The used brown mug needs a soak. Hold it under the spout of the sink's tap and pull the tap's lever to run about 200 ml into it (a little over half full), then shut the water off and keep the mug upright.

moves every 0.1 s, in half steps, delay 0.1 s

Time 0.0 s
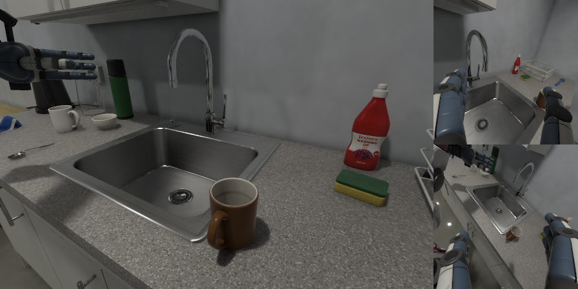C524 R473484270494550587585458530126t500425645i523574647m500574647r477574647e488453141 L423507375596507525526489404126t500576645i523426647m500426647r477426647e404434348

hold
L502500501
L513500500501506503500
L530500500505514510500
L551500499507524515500
L574502494510534520500
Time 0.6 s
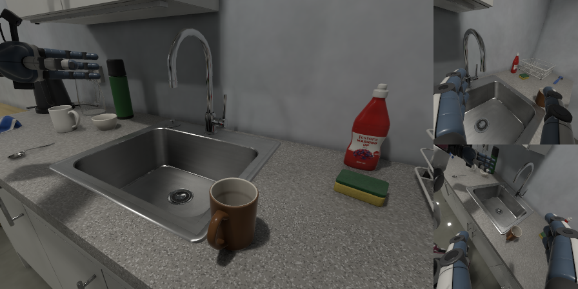C524 R473484270494550587585457530126t500425645i523574647m500574647r477574647e488453141 L428507375598510519520492402126t500576645i523426647m500426647r477426647e409433345

L595508489513542528500
L612516482516548533500
L627524470519552536500
L637536455520556539500e600502431
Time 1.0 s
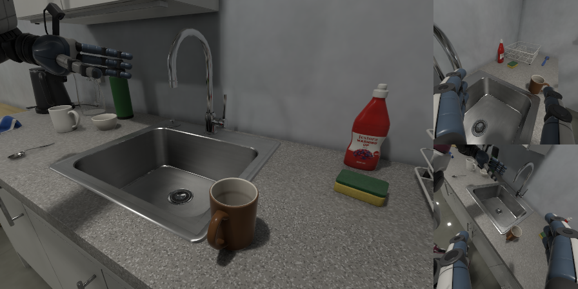C524 R473484270494550587585457530126t500425645i523574647m500574647r477574647e488453141 L448510372595530490489502401126t500576645i523426647m500426647r477426647e427431336

L642550440522558541500e600512425
L641562424522558540500e602522421
L633572411521556537500e598532420
L619580402518552534500e587536422
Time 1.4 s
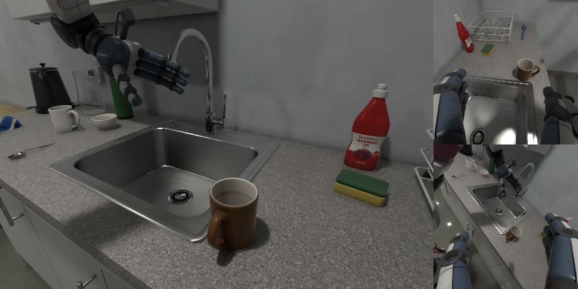C524 R473484270494550587585457530126t500425645i523574647m500574647r477574647e488453141 L473520360576554464453507412126t500576645i523426647m500426647r477426647e443434325

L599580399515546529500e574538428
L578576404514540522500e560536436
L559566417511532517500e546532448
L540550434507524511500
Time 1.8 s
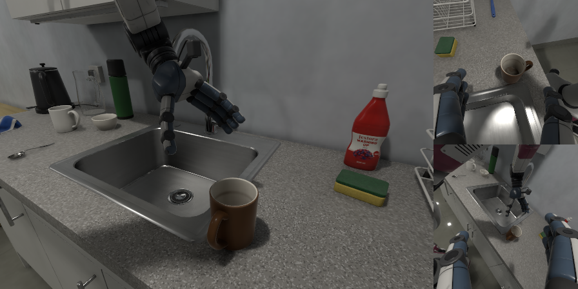C524 R473484270494550587585458530126t500425645i523574647m500574647r477574647e488453141 L494536340547572449425503434126t500576645i523426647m500426647r477426647e459441311

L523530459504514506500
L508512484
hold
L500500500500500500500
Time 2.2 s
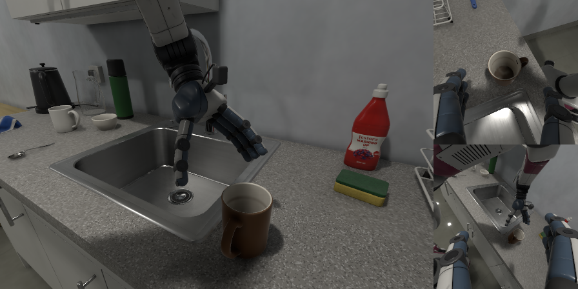C524 R473484270494550587585458530126t500425645i523574647m500574647r477574647e488453141 L500544331536577447417500444126t500576645i523426647m500426647r477426647e464445305

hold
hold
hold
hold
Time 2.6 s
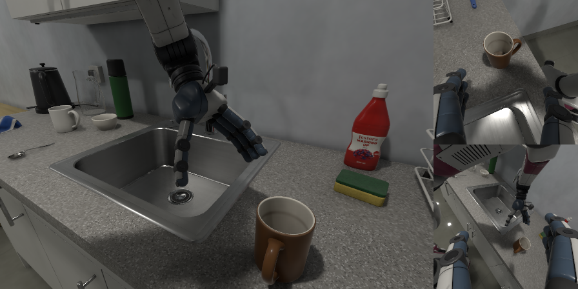C524 R473484270494550587585458530126t500425645i523574647m500574647r477574647e488453141 L500544331536577447417500444126t500576645i523426647m500426647r477426647e464445305

L520498484t500493500i500507500m500507500r500507500
L542498466t500492502i500503501m500503501r500503501
L563500446t500490504i500505502m500505502r500505502e497496478
L575506437t500497499i500504499m500504499r500504499e493492491
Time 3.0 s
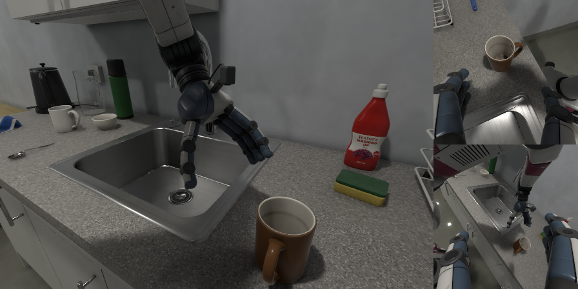C524 R473484270494550587585458530126t500425645i523574647m500574647r477574647e488453141 L506544326536577447417500444122t500570646i523430647m500430647r477430647e464445301

L571526438i500503499m500503499r500503499e504504501
L558548442t500497498i500505499m500505499r500505499
L542564453t500492498i500510499m500510499r500510499
L525566464t500491500i500510500m500510500r500510500e526534511
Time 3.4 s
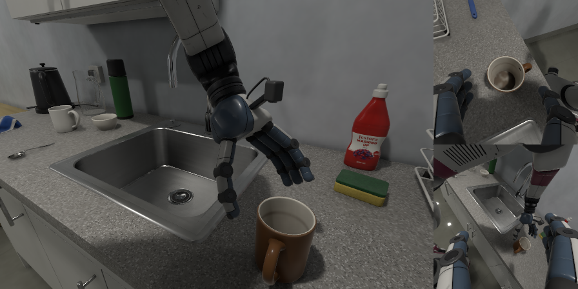C524 R473484270494550587585457530126t500425645i523574647m500574647r477574647e488453141 L519550314536577447417500444112t500566646i523436647m500436647r477436647e467449301

L515554476t500498500i500501500m500501500r500501500e514522526
L510538482t500490502i500504501m500504501r500504501
L505520491t500500499i500502500m500502500r500502500
L501508496t500499499
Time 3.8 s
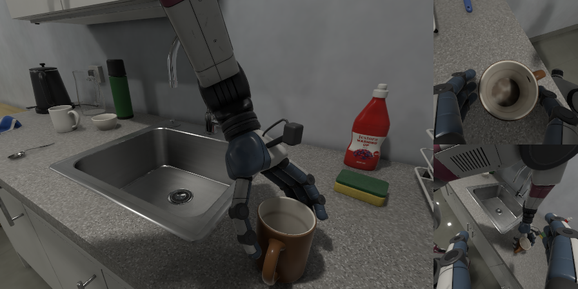C524 R473484270494550587585458530126t500425645i523574647m500574647r477574647e488453141 L523560309536577447417500444098t500558646i523443647m500443647r477443647e470453304

Lt500500499
Lt500490500i500505500m500505500r500505500
Lt500494500i500506500m500506500r500506500
Lt500490500i500511500m500511500r500511500
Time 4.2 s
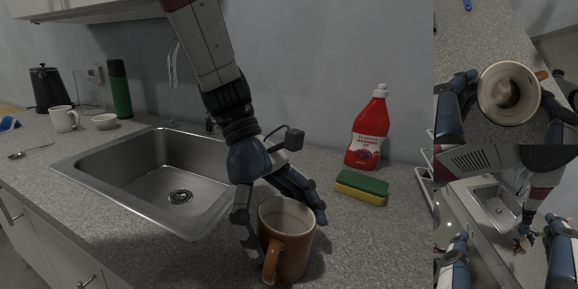C524 R473484270494550587585458530126t500425645i523574647m500574647r477574647e488453141 L523561309536577447417500444093t500556645i523445647m500445647r477445647e470453304

Lt500492500i500511500m500511500r500511500
Li500511500m500511500r500511500
Lt500502500i500501500m500501500r500501500
Lt500493500i500502500m500503500r500502500
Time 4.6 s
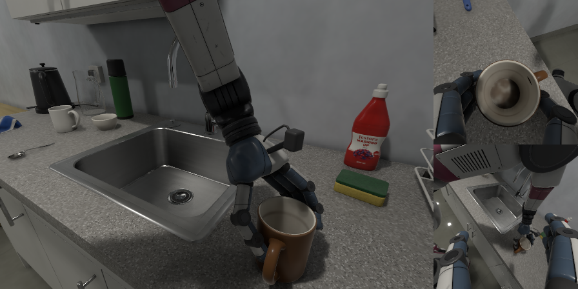C524 R473484270494550587585458530126t500425645i523574647m500574647r477574647e488453141 L523561309536577447417500444074t500548645i523459647m500457647r477458647e470453304

Lt500482498i500506499m500508499r500506499
Lt500477497i500509499m500510499r500509499
Lt500478497i500513498m500517498r500515498
Lt500475496i500514499m500520498r500518498
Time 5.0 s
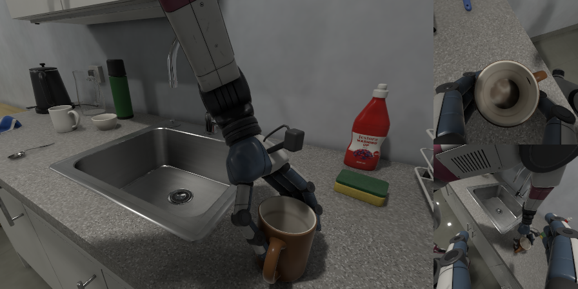C524 R473484270494550587585458530126t500425645i523574647m500574647r477574647e488453141 L523561309536577447417500444071t500545645i523461646m500456647r477458647e470453304

Lm500521498
Lt500475496
Li500512498m500519497
L497486503
L495464509
L490448524498498499500
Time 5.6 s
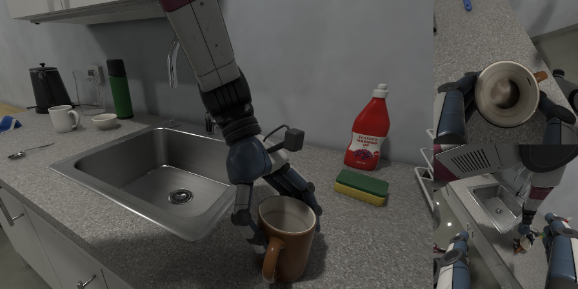C524 R474484270494550587585458530126t500425645i523574647m500574647r477574647e488453141 L523559310536577447417500444070t500545645i523463647m500458647r477459647e468451304

L480444544498496499500
L476456557500486500500e475472517
L475474559499474502500e479478512
L473490558499466502500e482482515
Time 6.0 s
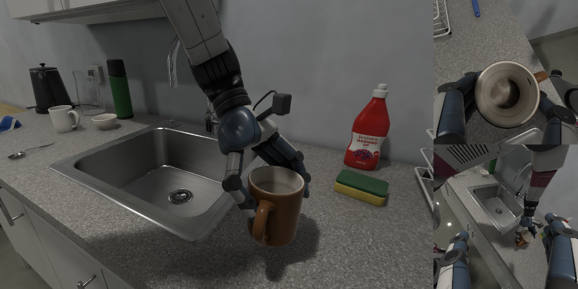C524 R473484270494550587585458530126t500425645i523574647m500574647r477574647e488453141 L519550319540576450422500438070t500545645i523463647m500458647r477460647e463445306

L469496563500462500500e479484522
L467500569500462500500e481486525
L466502573500462500500e484490528
L467500575500462500500e484492528
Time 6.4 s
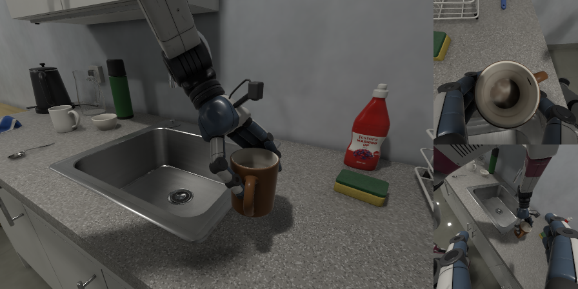C524 R473484270494550587585458530126t500425645i523574647m500574647r477574647e488453141 L512549333552576461441499419070t500545645i523463647m500458647r477460647e459442312

L465502575502462501500
L466504573502464501500
L468502574500464500500
L467500575500462500500e489498526
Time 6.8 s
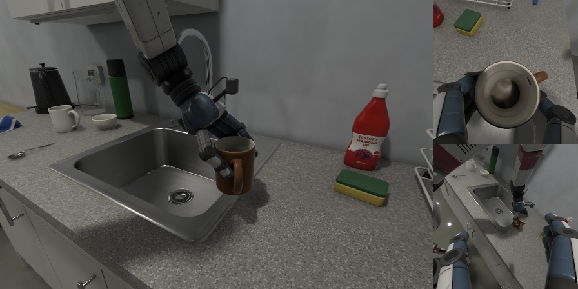C524 R473484270494550587585458530126t500425645i523574647m500574647r477574647e488453141 L506550346559577475461500408070t500545645i523463647m500458647r477460647e457441316

L465502575500462500500e493500521
L466504573500462500500
L467504571500462500500
L465506570502462501500
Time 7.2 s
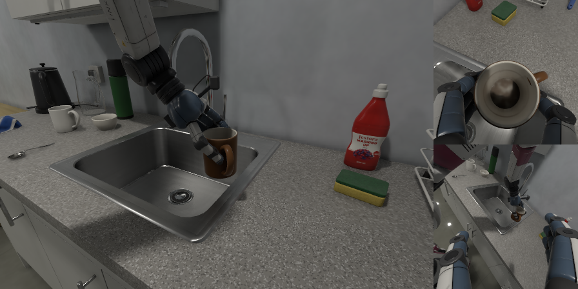C524 R473484270494550587585458530126t500425645i523574647m500574647r477574647e488453141 L498551364564576494491499400070t500545645i523463647m500458647r477460647e454441324

L464510568502462501500
L461520569500464500500e503516529
L456528571500468500500
L451538572500472500500
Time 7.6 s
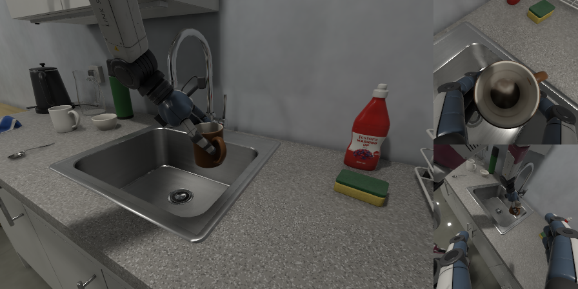C524 R473484270494550587585458530126t500425645i523574647m500574647r477574647e488453141 L490554379564576511517499401070t500545645i523463647m500458647r477460647e453444330

L448542571502474501500
L446548568502476501500
L445552566500476500500
L448558562500474500500
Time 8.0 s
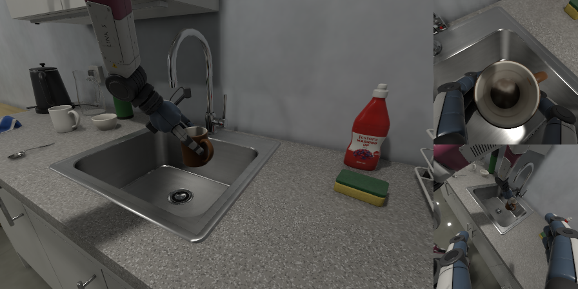C524 R473484270494550587585458530126t500425645i523574647m500574647r477574647e488453141 L479564394561576522535500406070t500545645i523463647m500458647r477460647e452452342

L450564557500472500500
L458572549500476500500
L465582539500486500500
L478588526500494500500
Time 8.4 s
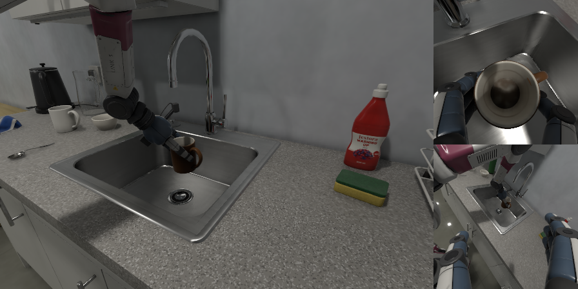C524 R473484270494550587585458530126t500425645i523574647m500574647r477574647e488453141 L470578405556576532550499414070t500545645i523463647m500458647r477460647e453465354

L489590513
L497582503502498501500
L499568497
L499552497500500500500
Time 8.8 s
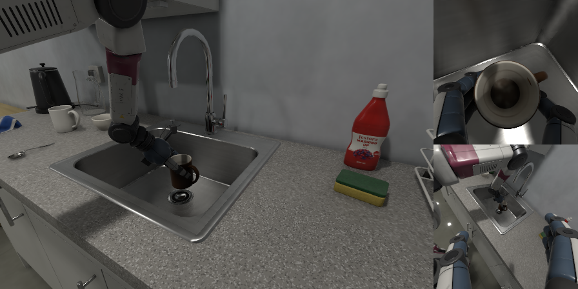C524 R473484270494550587585458530126t500425645i523574647m500574647r477574647e488453141 L467594408555576533552500415070t500545645i523463647m500458647r477460647e454478360

L501536498
L501520498
L501506498
hold
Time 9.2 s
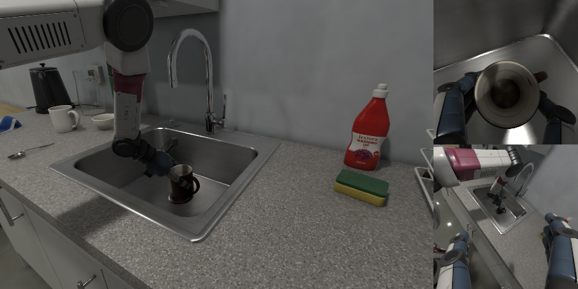C524 R473484270494550587585458530126t500425645i523574647m500574647r477574647e488453141 L467603408555576533552500415070t500545645i523463647m500458647r477460647e454486362

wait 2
L500500500t500480498i500508499m500514499r500512499
Lt500493500i500503500m500505500r500504500
Lt500501500i500499500m500499500r500499500
Lt500502500i500498500m500498500r500498500
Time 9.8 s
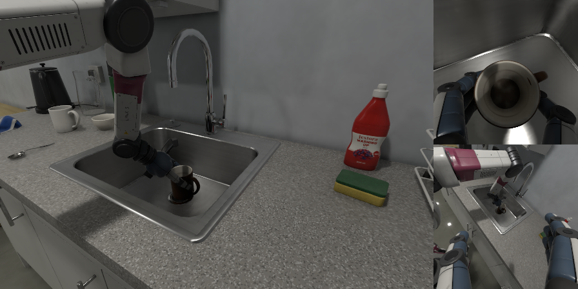C524 R473484270494550587585458530126t500425645i523574647m500574647r477574647e488453141 L467603408555576533552500415073t500547645i523462647m500457647r477459647e454486362

Lt500503500i500497500m500497500r500497500
Lt500503500i500496500m500496500r500496500
Lt500511500i500484500m500490500r500488500
Lt500509500i500486500
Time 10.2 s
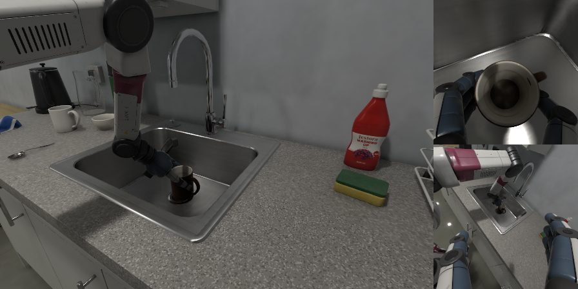C524 R473484270494550587585458530126t500425645i523574647m500574647r477574647e488453141 L467603408555576533552500415079t500550645i523459647m500453647r477455647e454486362

Lt500505500m500494500r500492500
hold
hold
hold
L498496499t500503500i500496500m500497500r500497500
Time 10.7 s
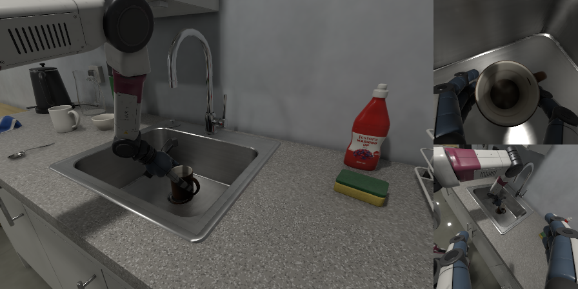C524 R473484270494550587585458530126t500425645i523574647m500574647r477574647e488453141 L467603408555576533552500415092t500556645i523446647m500446647r477446647e454486362

L493474495t500505500i500494500m500494500r500495500e503478491
L486446491t500505500
L484420486
L484404480500498500500
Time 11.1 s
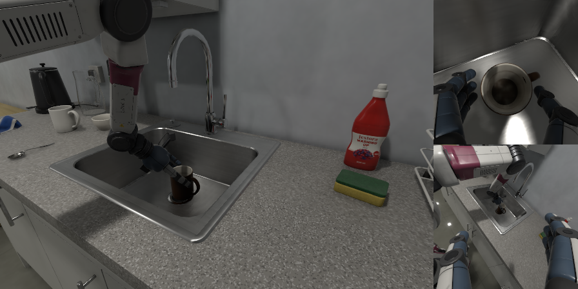C524 R473484270494550587585458530126t500425645i523574647m500574647r477574647e488453141 L465593406555576533552500415102t500560645i523441647m500441647r477441647e454477359

L501400473500492500500
L521404465503484499500t500494500i500503500m500503500r500503500
L544410460503474499500t500487500i500511500m500511500r500511500
L558416457503466499500t500488500i500511500
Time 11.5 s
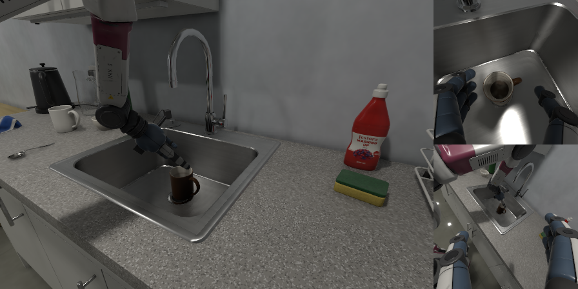C524 R473484270494550587585458530126t500425645i523574647m500574647r477574647e488453141 L467576401553576539559500419099t500558645i523442647m500442647r477442647e455463350

L567420454503464499500i500511500m500511500r500511500
L569422454503466499500i500511500m500511500r500511500e534450355
L571420461503466499500t500497500i500512500m500511500r500511500e530466347
L571418472503464497500t500495500i500512500m500511500r500511500e521478355
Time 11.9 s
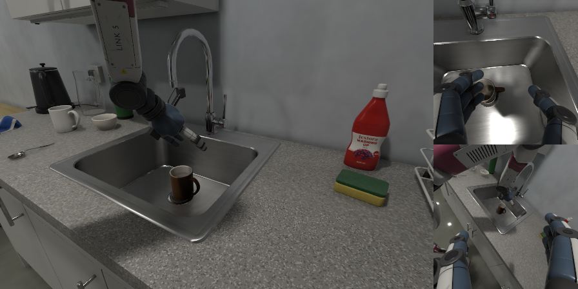C524 R473484270494550587585458530126t500425645i523574647m500574647r477574647e488453141 L482557391541574553579501439073t500549645i523458647m500458647r477458647e463447316

L570414495503462497500t500492500i500512500m500512500r500512500e499478394
L564414516503464499500t500491500i500512500m500512500r500512500e482474443
L558418541503466499500t500491500i500512500m500513500r500513500
L550422562505466498500t500489500i500506500m500506500r500506500
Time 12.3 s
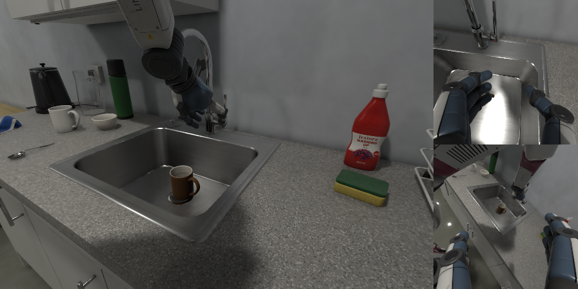C524 R473484270494550587585458530126t500425645i523574647m500574647r477574647e488453141 L495539394526573563592501461051t500540645i523472647m500471647r477472647e461442303

L542436578505466498500t500488500i500506500m500506500r500506500
L539450588503470499500t500487500m500504500e486504582
L531476598503478499500t500497499m500503499r500503499e495520594
L522498601503484499500t500490497i500506498m500507498r500507498e504536591
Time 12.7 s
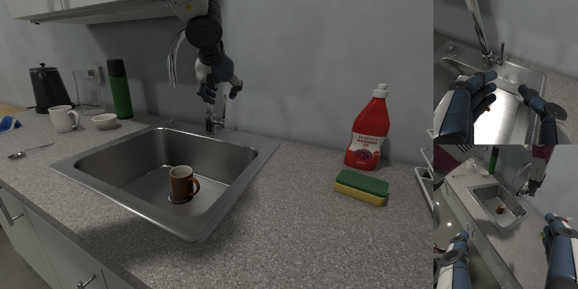C524 R473484270494550587585458530126t500425645i523574647m500574647r477574647e488453141 L502529409514572568598500479035t500529646i523477647m500477647r477477647e457440314

L514514592503490499500t500497499i500501499m500502499r500502499e511546576
L511520576503492499500t500490498i500504499m500504499r500504499e510544561
L507518558t500499501i500498501m500498501r500497501e511538546
L504512542502496501500t500497500i500501500m500501500r500501500
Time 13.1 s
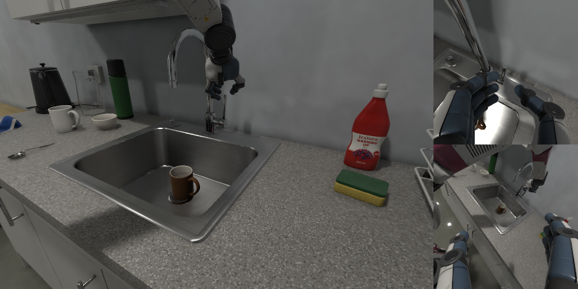C524 R474484270494550587585458530126t500425645i523574647m500574647r477574647e488453141 L505532429509571570599500488024t500522644i523481646m500481646r477481646e458450333

L501508522t500501501i500497501m500497501r500497501
hold
L500500500501502498500
Li500499500m500499500
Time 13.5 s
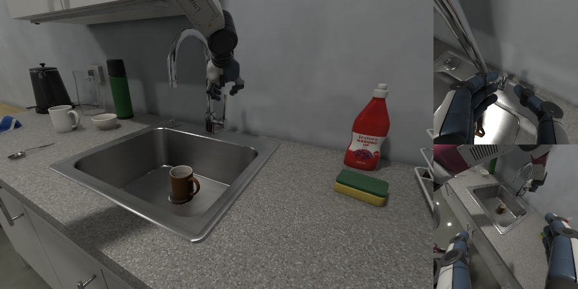C524 R473484270494550587585458530126t500425645i523574647m500574647r477574647e488453141 L505533431508571570599500488027t500523645i523478647m500478647r477479647e458452335

L500500500
L502508507
L503522520
L504534531
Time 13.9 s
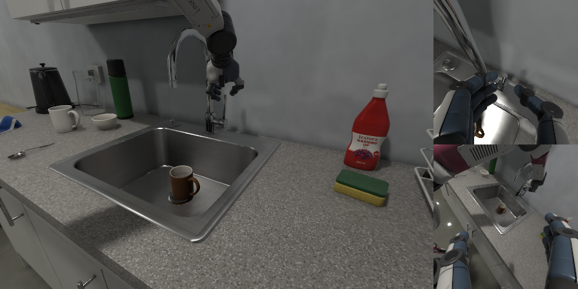C524 R473484270494550587585458530126t500425645i523574647m500574647r477574647e488453141 L505534433509570570599500488028t500523645i523478647m500478647r477478647e458454337

L504538537
L503534533t500496500i500505500m500505500r500505500
L502528526
L500518517t500496500i500505500m500505500r500505500
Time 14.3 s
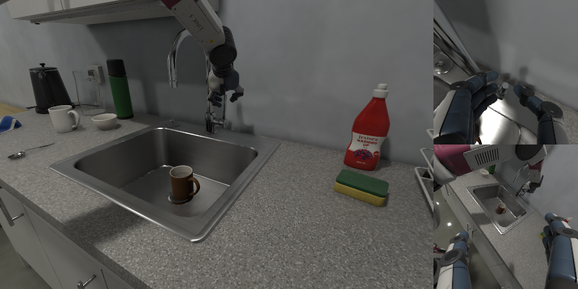C524 R473484270494550587585458530126t500425645i523574647m500574647r477574647e488453141 L506542440508571570599500488022t500521645i523481647m500481647r477481647e459461343

Lt500496500i500505500m500505500r500505500
L502502501500500500500t500496500i500505500m500505500r500505500
L502500501t500496500i500505500m500505500r500505500
L502500501t500496500i500505500m500505500r500506500
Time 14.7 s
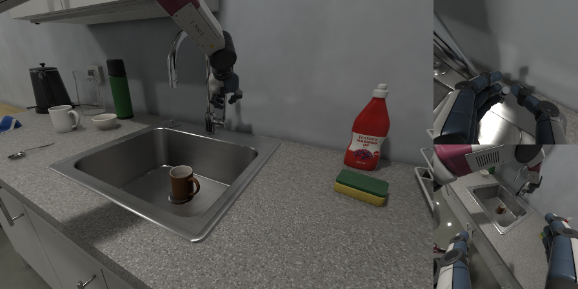C524 R473484270494550587585458530126t500425645i523574647m500574647r477574647e488453141 L506543441508571570599500488013t500517645i523486647m500486647r477487647e459462344

Lt500496500i500505500m500505500r500506500
L501500498t500496501i500505500m500501500r500500499
Lt500496500i500505499r500499499
Lt500495500i500505500r500499499
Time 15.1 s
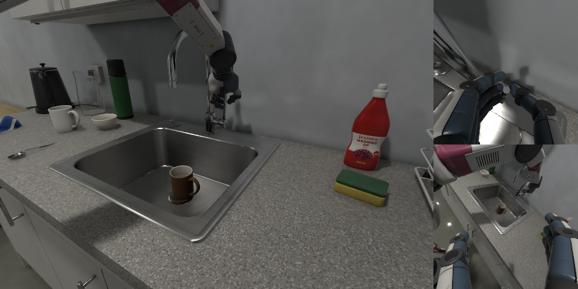C524 R473484270494550587585458530126t500425645i523574647m500574647r477574647e488453141 L506543441508571570599500488007t500513645i523492647m500488647r477488647e459462344

Lt500495500i500504500
Lt500495500
Lt500497499m500504499r500502500
Lt500490495i500505498m500508497r500506498
L498500499t500483490i500508495m500512495r500510496
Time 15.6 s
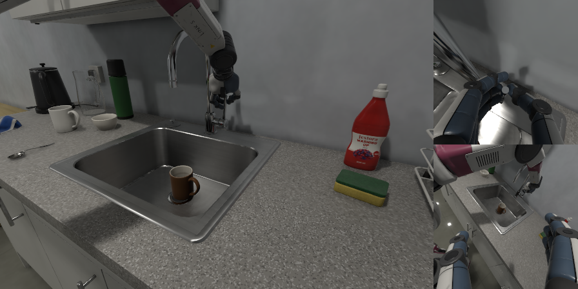C524 R473484270494550587585458530126t500425645i523574647m500574647r477574647e488453141 L506543441509571570599500488005t500509645i523496647m500487647r477487647e459462344

L491500488t500480488i500510495m500514494r500512495
L483502477t500480488i500507496m500514494
L476506466r500512495
L473508463t500481489i500502499m500514494r500513495
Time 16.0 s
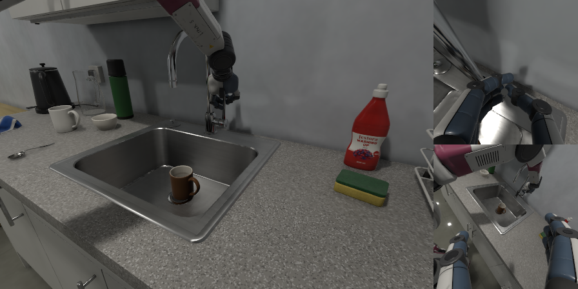C524 R474484270494550587585458530126t500425645i523574647m500574647r477574647e488453141 L505543439509570570599500488000t500507643i523505642m500489647r477489646e460461342

L475512464m500511495
L477516464t500484491i500501500r500513495
L480514472i500501500r500511495
L486510480t500483490m500512495r500508496
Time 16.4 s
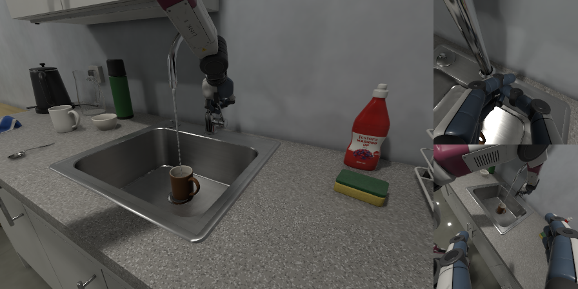C524 R473484270494550587585458530126t500425645i523574647m500574647r477574647e488453141 L501546432509570571599500488000t500503642i523507641m500491646r477496644e463458334

Li500501500r500503499
Li500501500
hold
Li500501500
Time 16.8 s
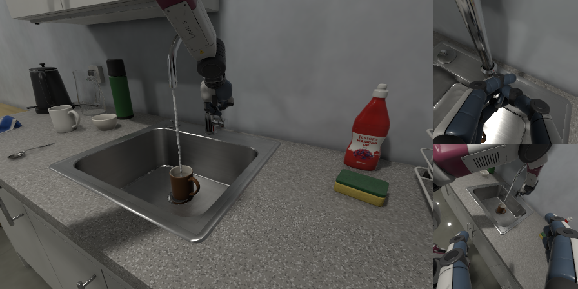C524 R474484270494550587585458530126t500425645i523574647m500574647r477574647e488453141 L500546431509570571599499488000t500502642i523508641m500490647r477501642e464457334

Lm500514494
hold
L490506492
hold
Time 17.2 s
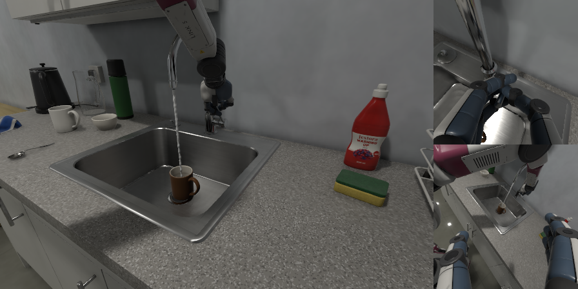C524 R474484270494550587585458530126t500425645i523574647m500574647r477574647e488453141 L500546431509570571599499488000t500502642i523508641m500490647r477501642e463457334

L491508490
hold
hold
hold
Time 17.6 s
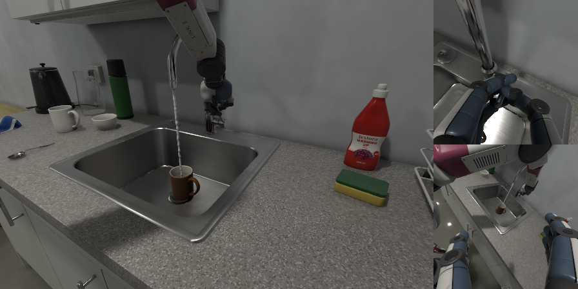C524 R474484270494550587585458530126t500425645i523574647m500574647r477574647e488453141 L500546431509570571599499488000t500502642i523508641m500490647r477502642e464458333

hold
hold
hold
hold
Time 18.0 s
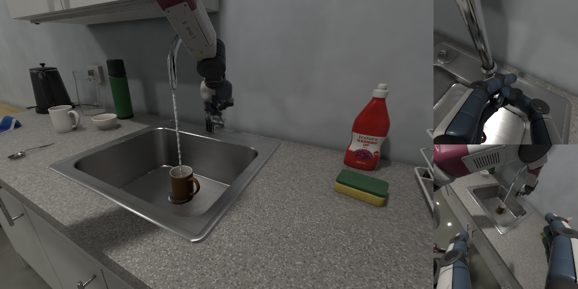C524 R474484270494550587585458530126t500425645i523574647m500574647r477574647e488453141 L501546431509570571599499488000t500502642i523508641m500490647r477502642e464458333

hold
hold
L490506492
hold
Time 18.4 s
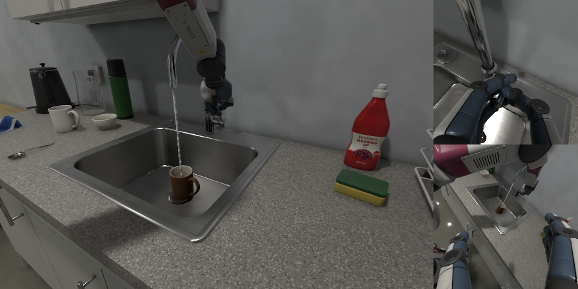C524 R474484270494550587585458530126t500425645i523574647m500574647r477574647e488453141 L501546431509570571599499488000t500502642i523508641m500490647r477502642e464458333

L494502498
L499494508
L507486522t500484490e490504522
L518482534m500515494
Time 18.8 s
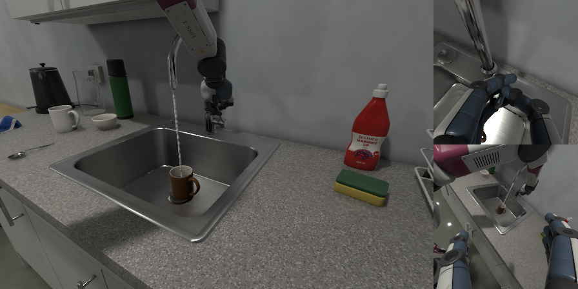C524 R473484270494550587585458530126t500425645i523574647m500574647r477574647e488453141 L501546431509571570599500488000t500501641i523508641m500490647r477502642e462458336

L523482544t500485491
L523488548i500501500
L522494546
L516500539
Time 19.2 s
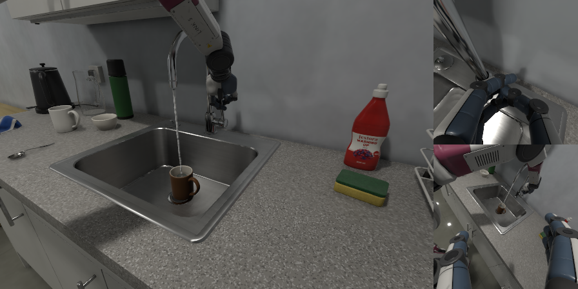C524 R473484269494550587585457530126t500425645i523574647m500574647r477574647e488453141 L505543439508571570599500488000t500500641i523509641m500489647r477505639e460462344

L510504531
L508504526t500485491
L505506523
Lr500495504
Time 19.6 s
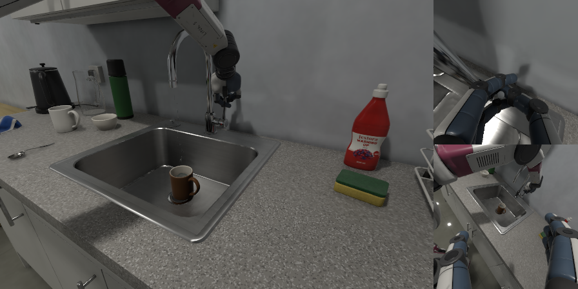C524 R473484269494549587585457530126t500425645i523574647m500574647r477574647e488453141 L508543442508571570599500489000t500499641i523509641m500489647r477507638e459465347

Li500501500m500517493
hold
L498504518m500518493
hold
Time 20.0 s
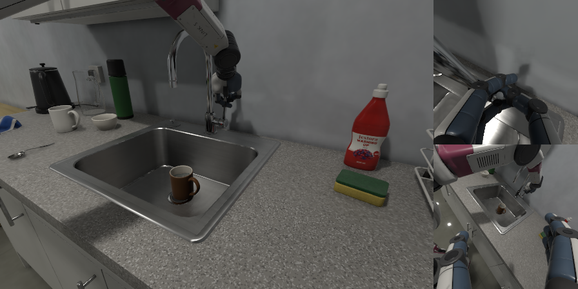C524 R473484269494549587585457530126t500425645i523574647m500574647r477574647e488453141 L508543443508571570599500489000t500499641i523510641m500488648r477508638e459465347

L494502511
L490502503m500517493
L489500500t500492494i500495501m500513494r500490505
Lt500508501i500481505m500502498r500480508
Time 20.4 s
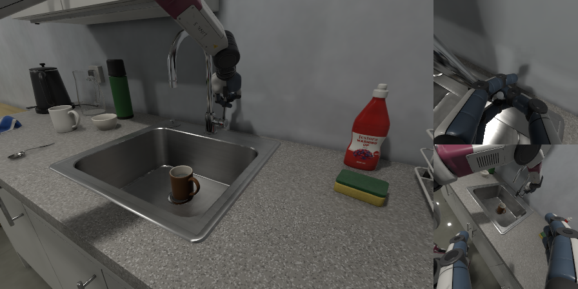C524 R474484270494550587585458530126t500425645i523574647m500574647r477574647e488453141 L508543442509571570599500488000t500499641i523510641m500488648r477508638e459464346

Lt500520503i500476505m500492499r500475508
Li500474504m500490499r500476507
L494502506t500519503i500483502m500489500r500475507
Lt500511501i500490501m500493500r500474507
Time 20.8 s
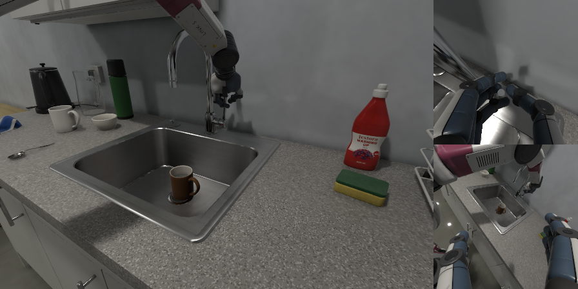C524 R474484270494550587585458530126t500425645i523574647m500574647r477574647e488453141 L508542441509571570599499488012t500513644i523489646m500483647r477500640e459463346

Li500495500m500497500r500471508
Lt500503500m500501500r500467508
Lm500501500r500463508
L484502509t500502500i500498500m500499500r500459507
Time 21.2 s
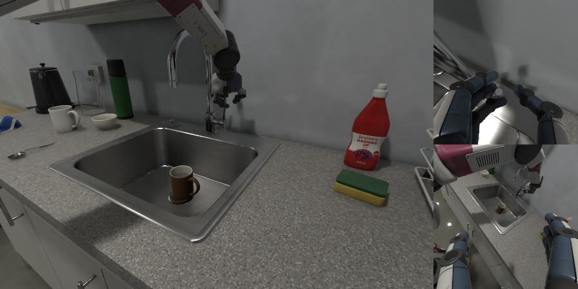C524 R474484270494550587585458530126t500425645i523574647m500574647r477574647e488453141 L509542441509571570599499488028t500523645i523479647m500477647r477496640e459463345

L480490495t500506500i500494500m500494500r500455507
L474474476m500494500r500451506
L475452455m500495500r500448502
L487448430m500498500r500498500
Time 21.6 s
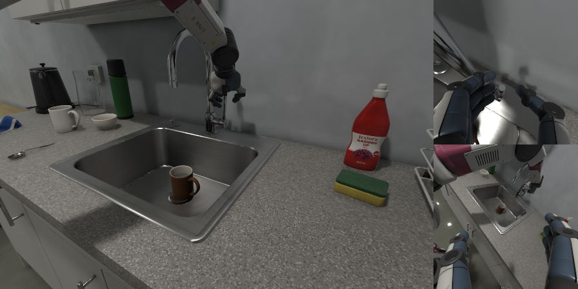C524 R473484270494550587585457530126t500425645i523574647m500574647r477574647e488453141 L506539438509571570599499489038t500528645i523473647m500473647r477455648e458456340

L492446414r500520500e496436420
L491452410m500501500r500525500
L490462418r500517499
L495470430
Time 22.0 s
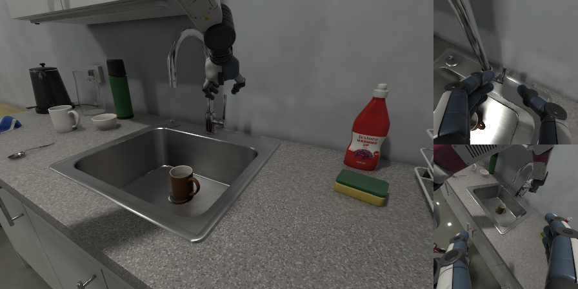C524 R473484270494550587585458530126t500425645i523574647m500574647r477574647e488453141 L504529423509570571599499488040t500529645i523472646m500471647r477464647e458447328

L498478446
L497484461
L497492478
hold
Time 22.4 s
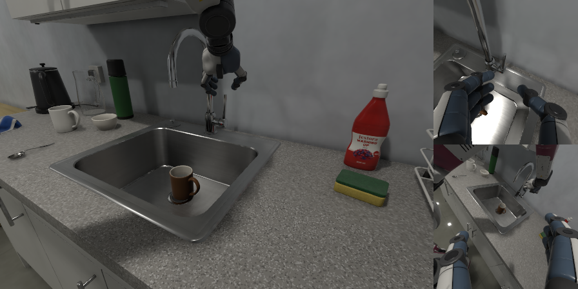C524 R473484270494550587585458530126t500425645i523574647m500574647r477574647e488453141 L504524410509570570599500488039t500529645i523472646m500472647r477472647e456440317

L501500498
hold
hold
hold
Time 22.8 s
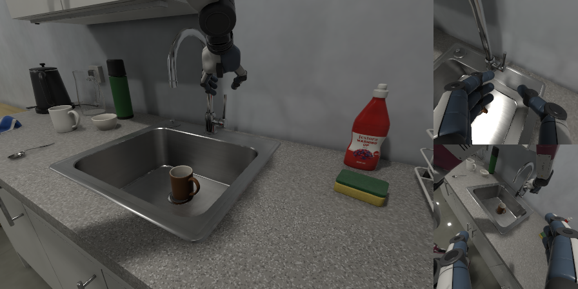C524 R473484270494550587585458530126t500425645i523574647m500574647r477574647e488453141 L504524410509571570599500488039t500529645i523472646m500472647r477472647e456440317

hold
hold
hold
hold
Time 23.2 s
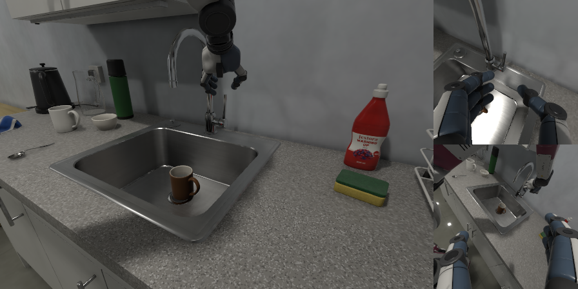C524 R473484270494550587585458530126t500425645i523574647m500574647r477574647e488453141 L504524410509571570599500488039t500529645i523472646m500472647r477472647e456440317

hold
hold
hold
hold
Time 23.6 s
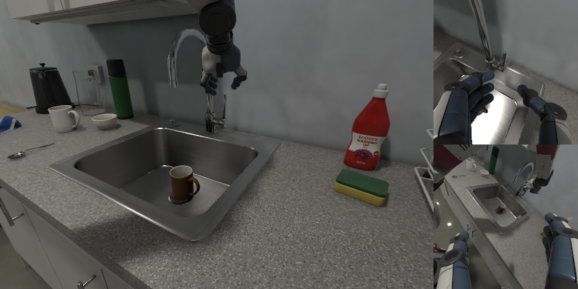C524 R473484270494550587585458530126t500425645i523574647m500574647r477574647e488453141 L504524410509571570599500488039t500529645i523472646m500472647r477472647e456440317

hold
hold
hold
hold
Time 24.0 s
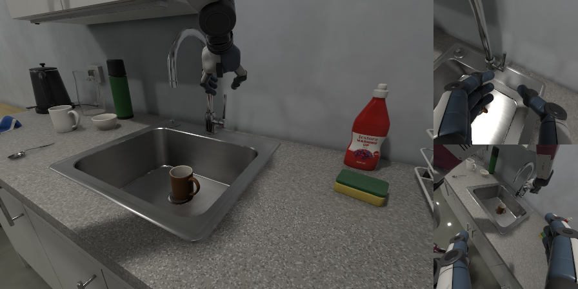C524 R473484270494550587585458530126t500425645i523574647m500574647r477574647e488453141 L504524410509571570599500488039t500529645i523472646m500472647r477472647e456440317

done
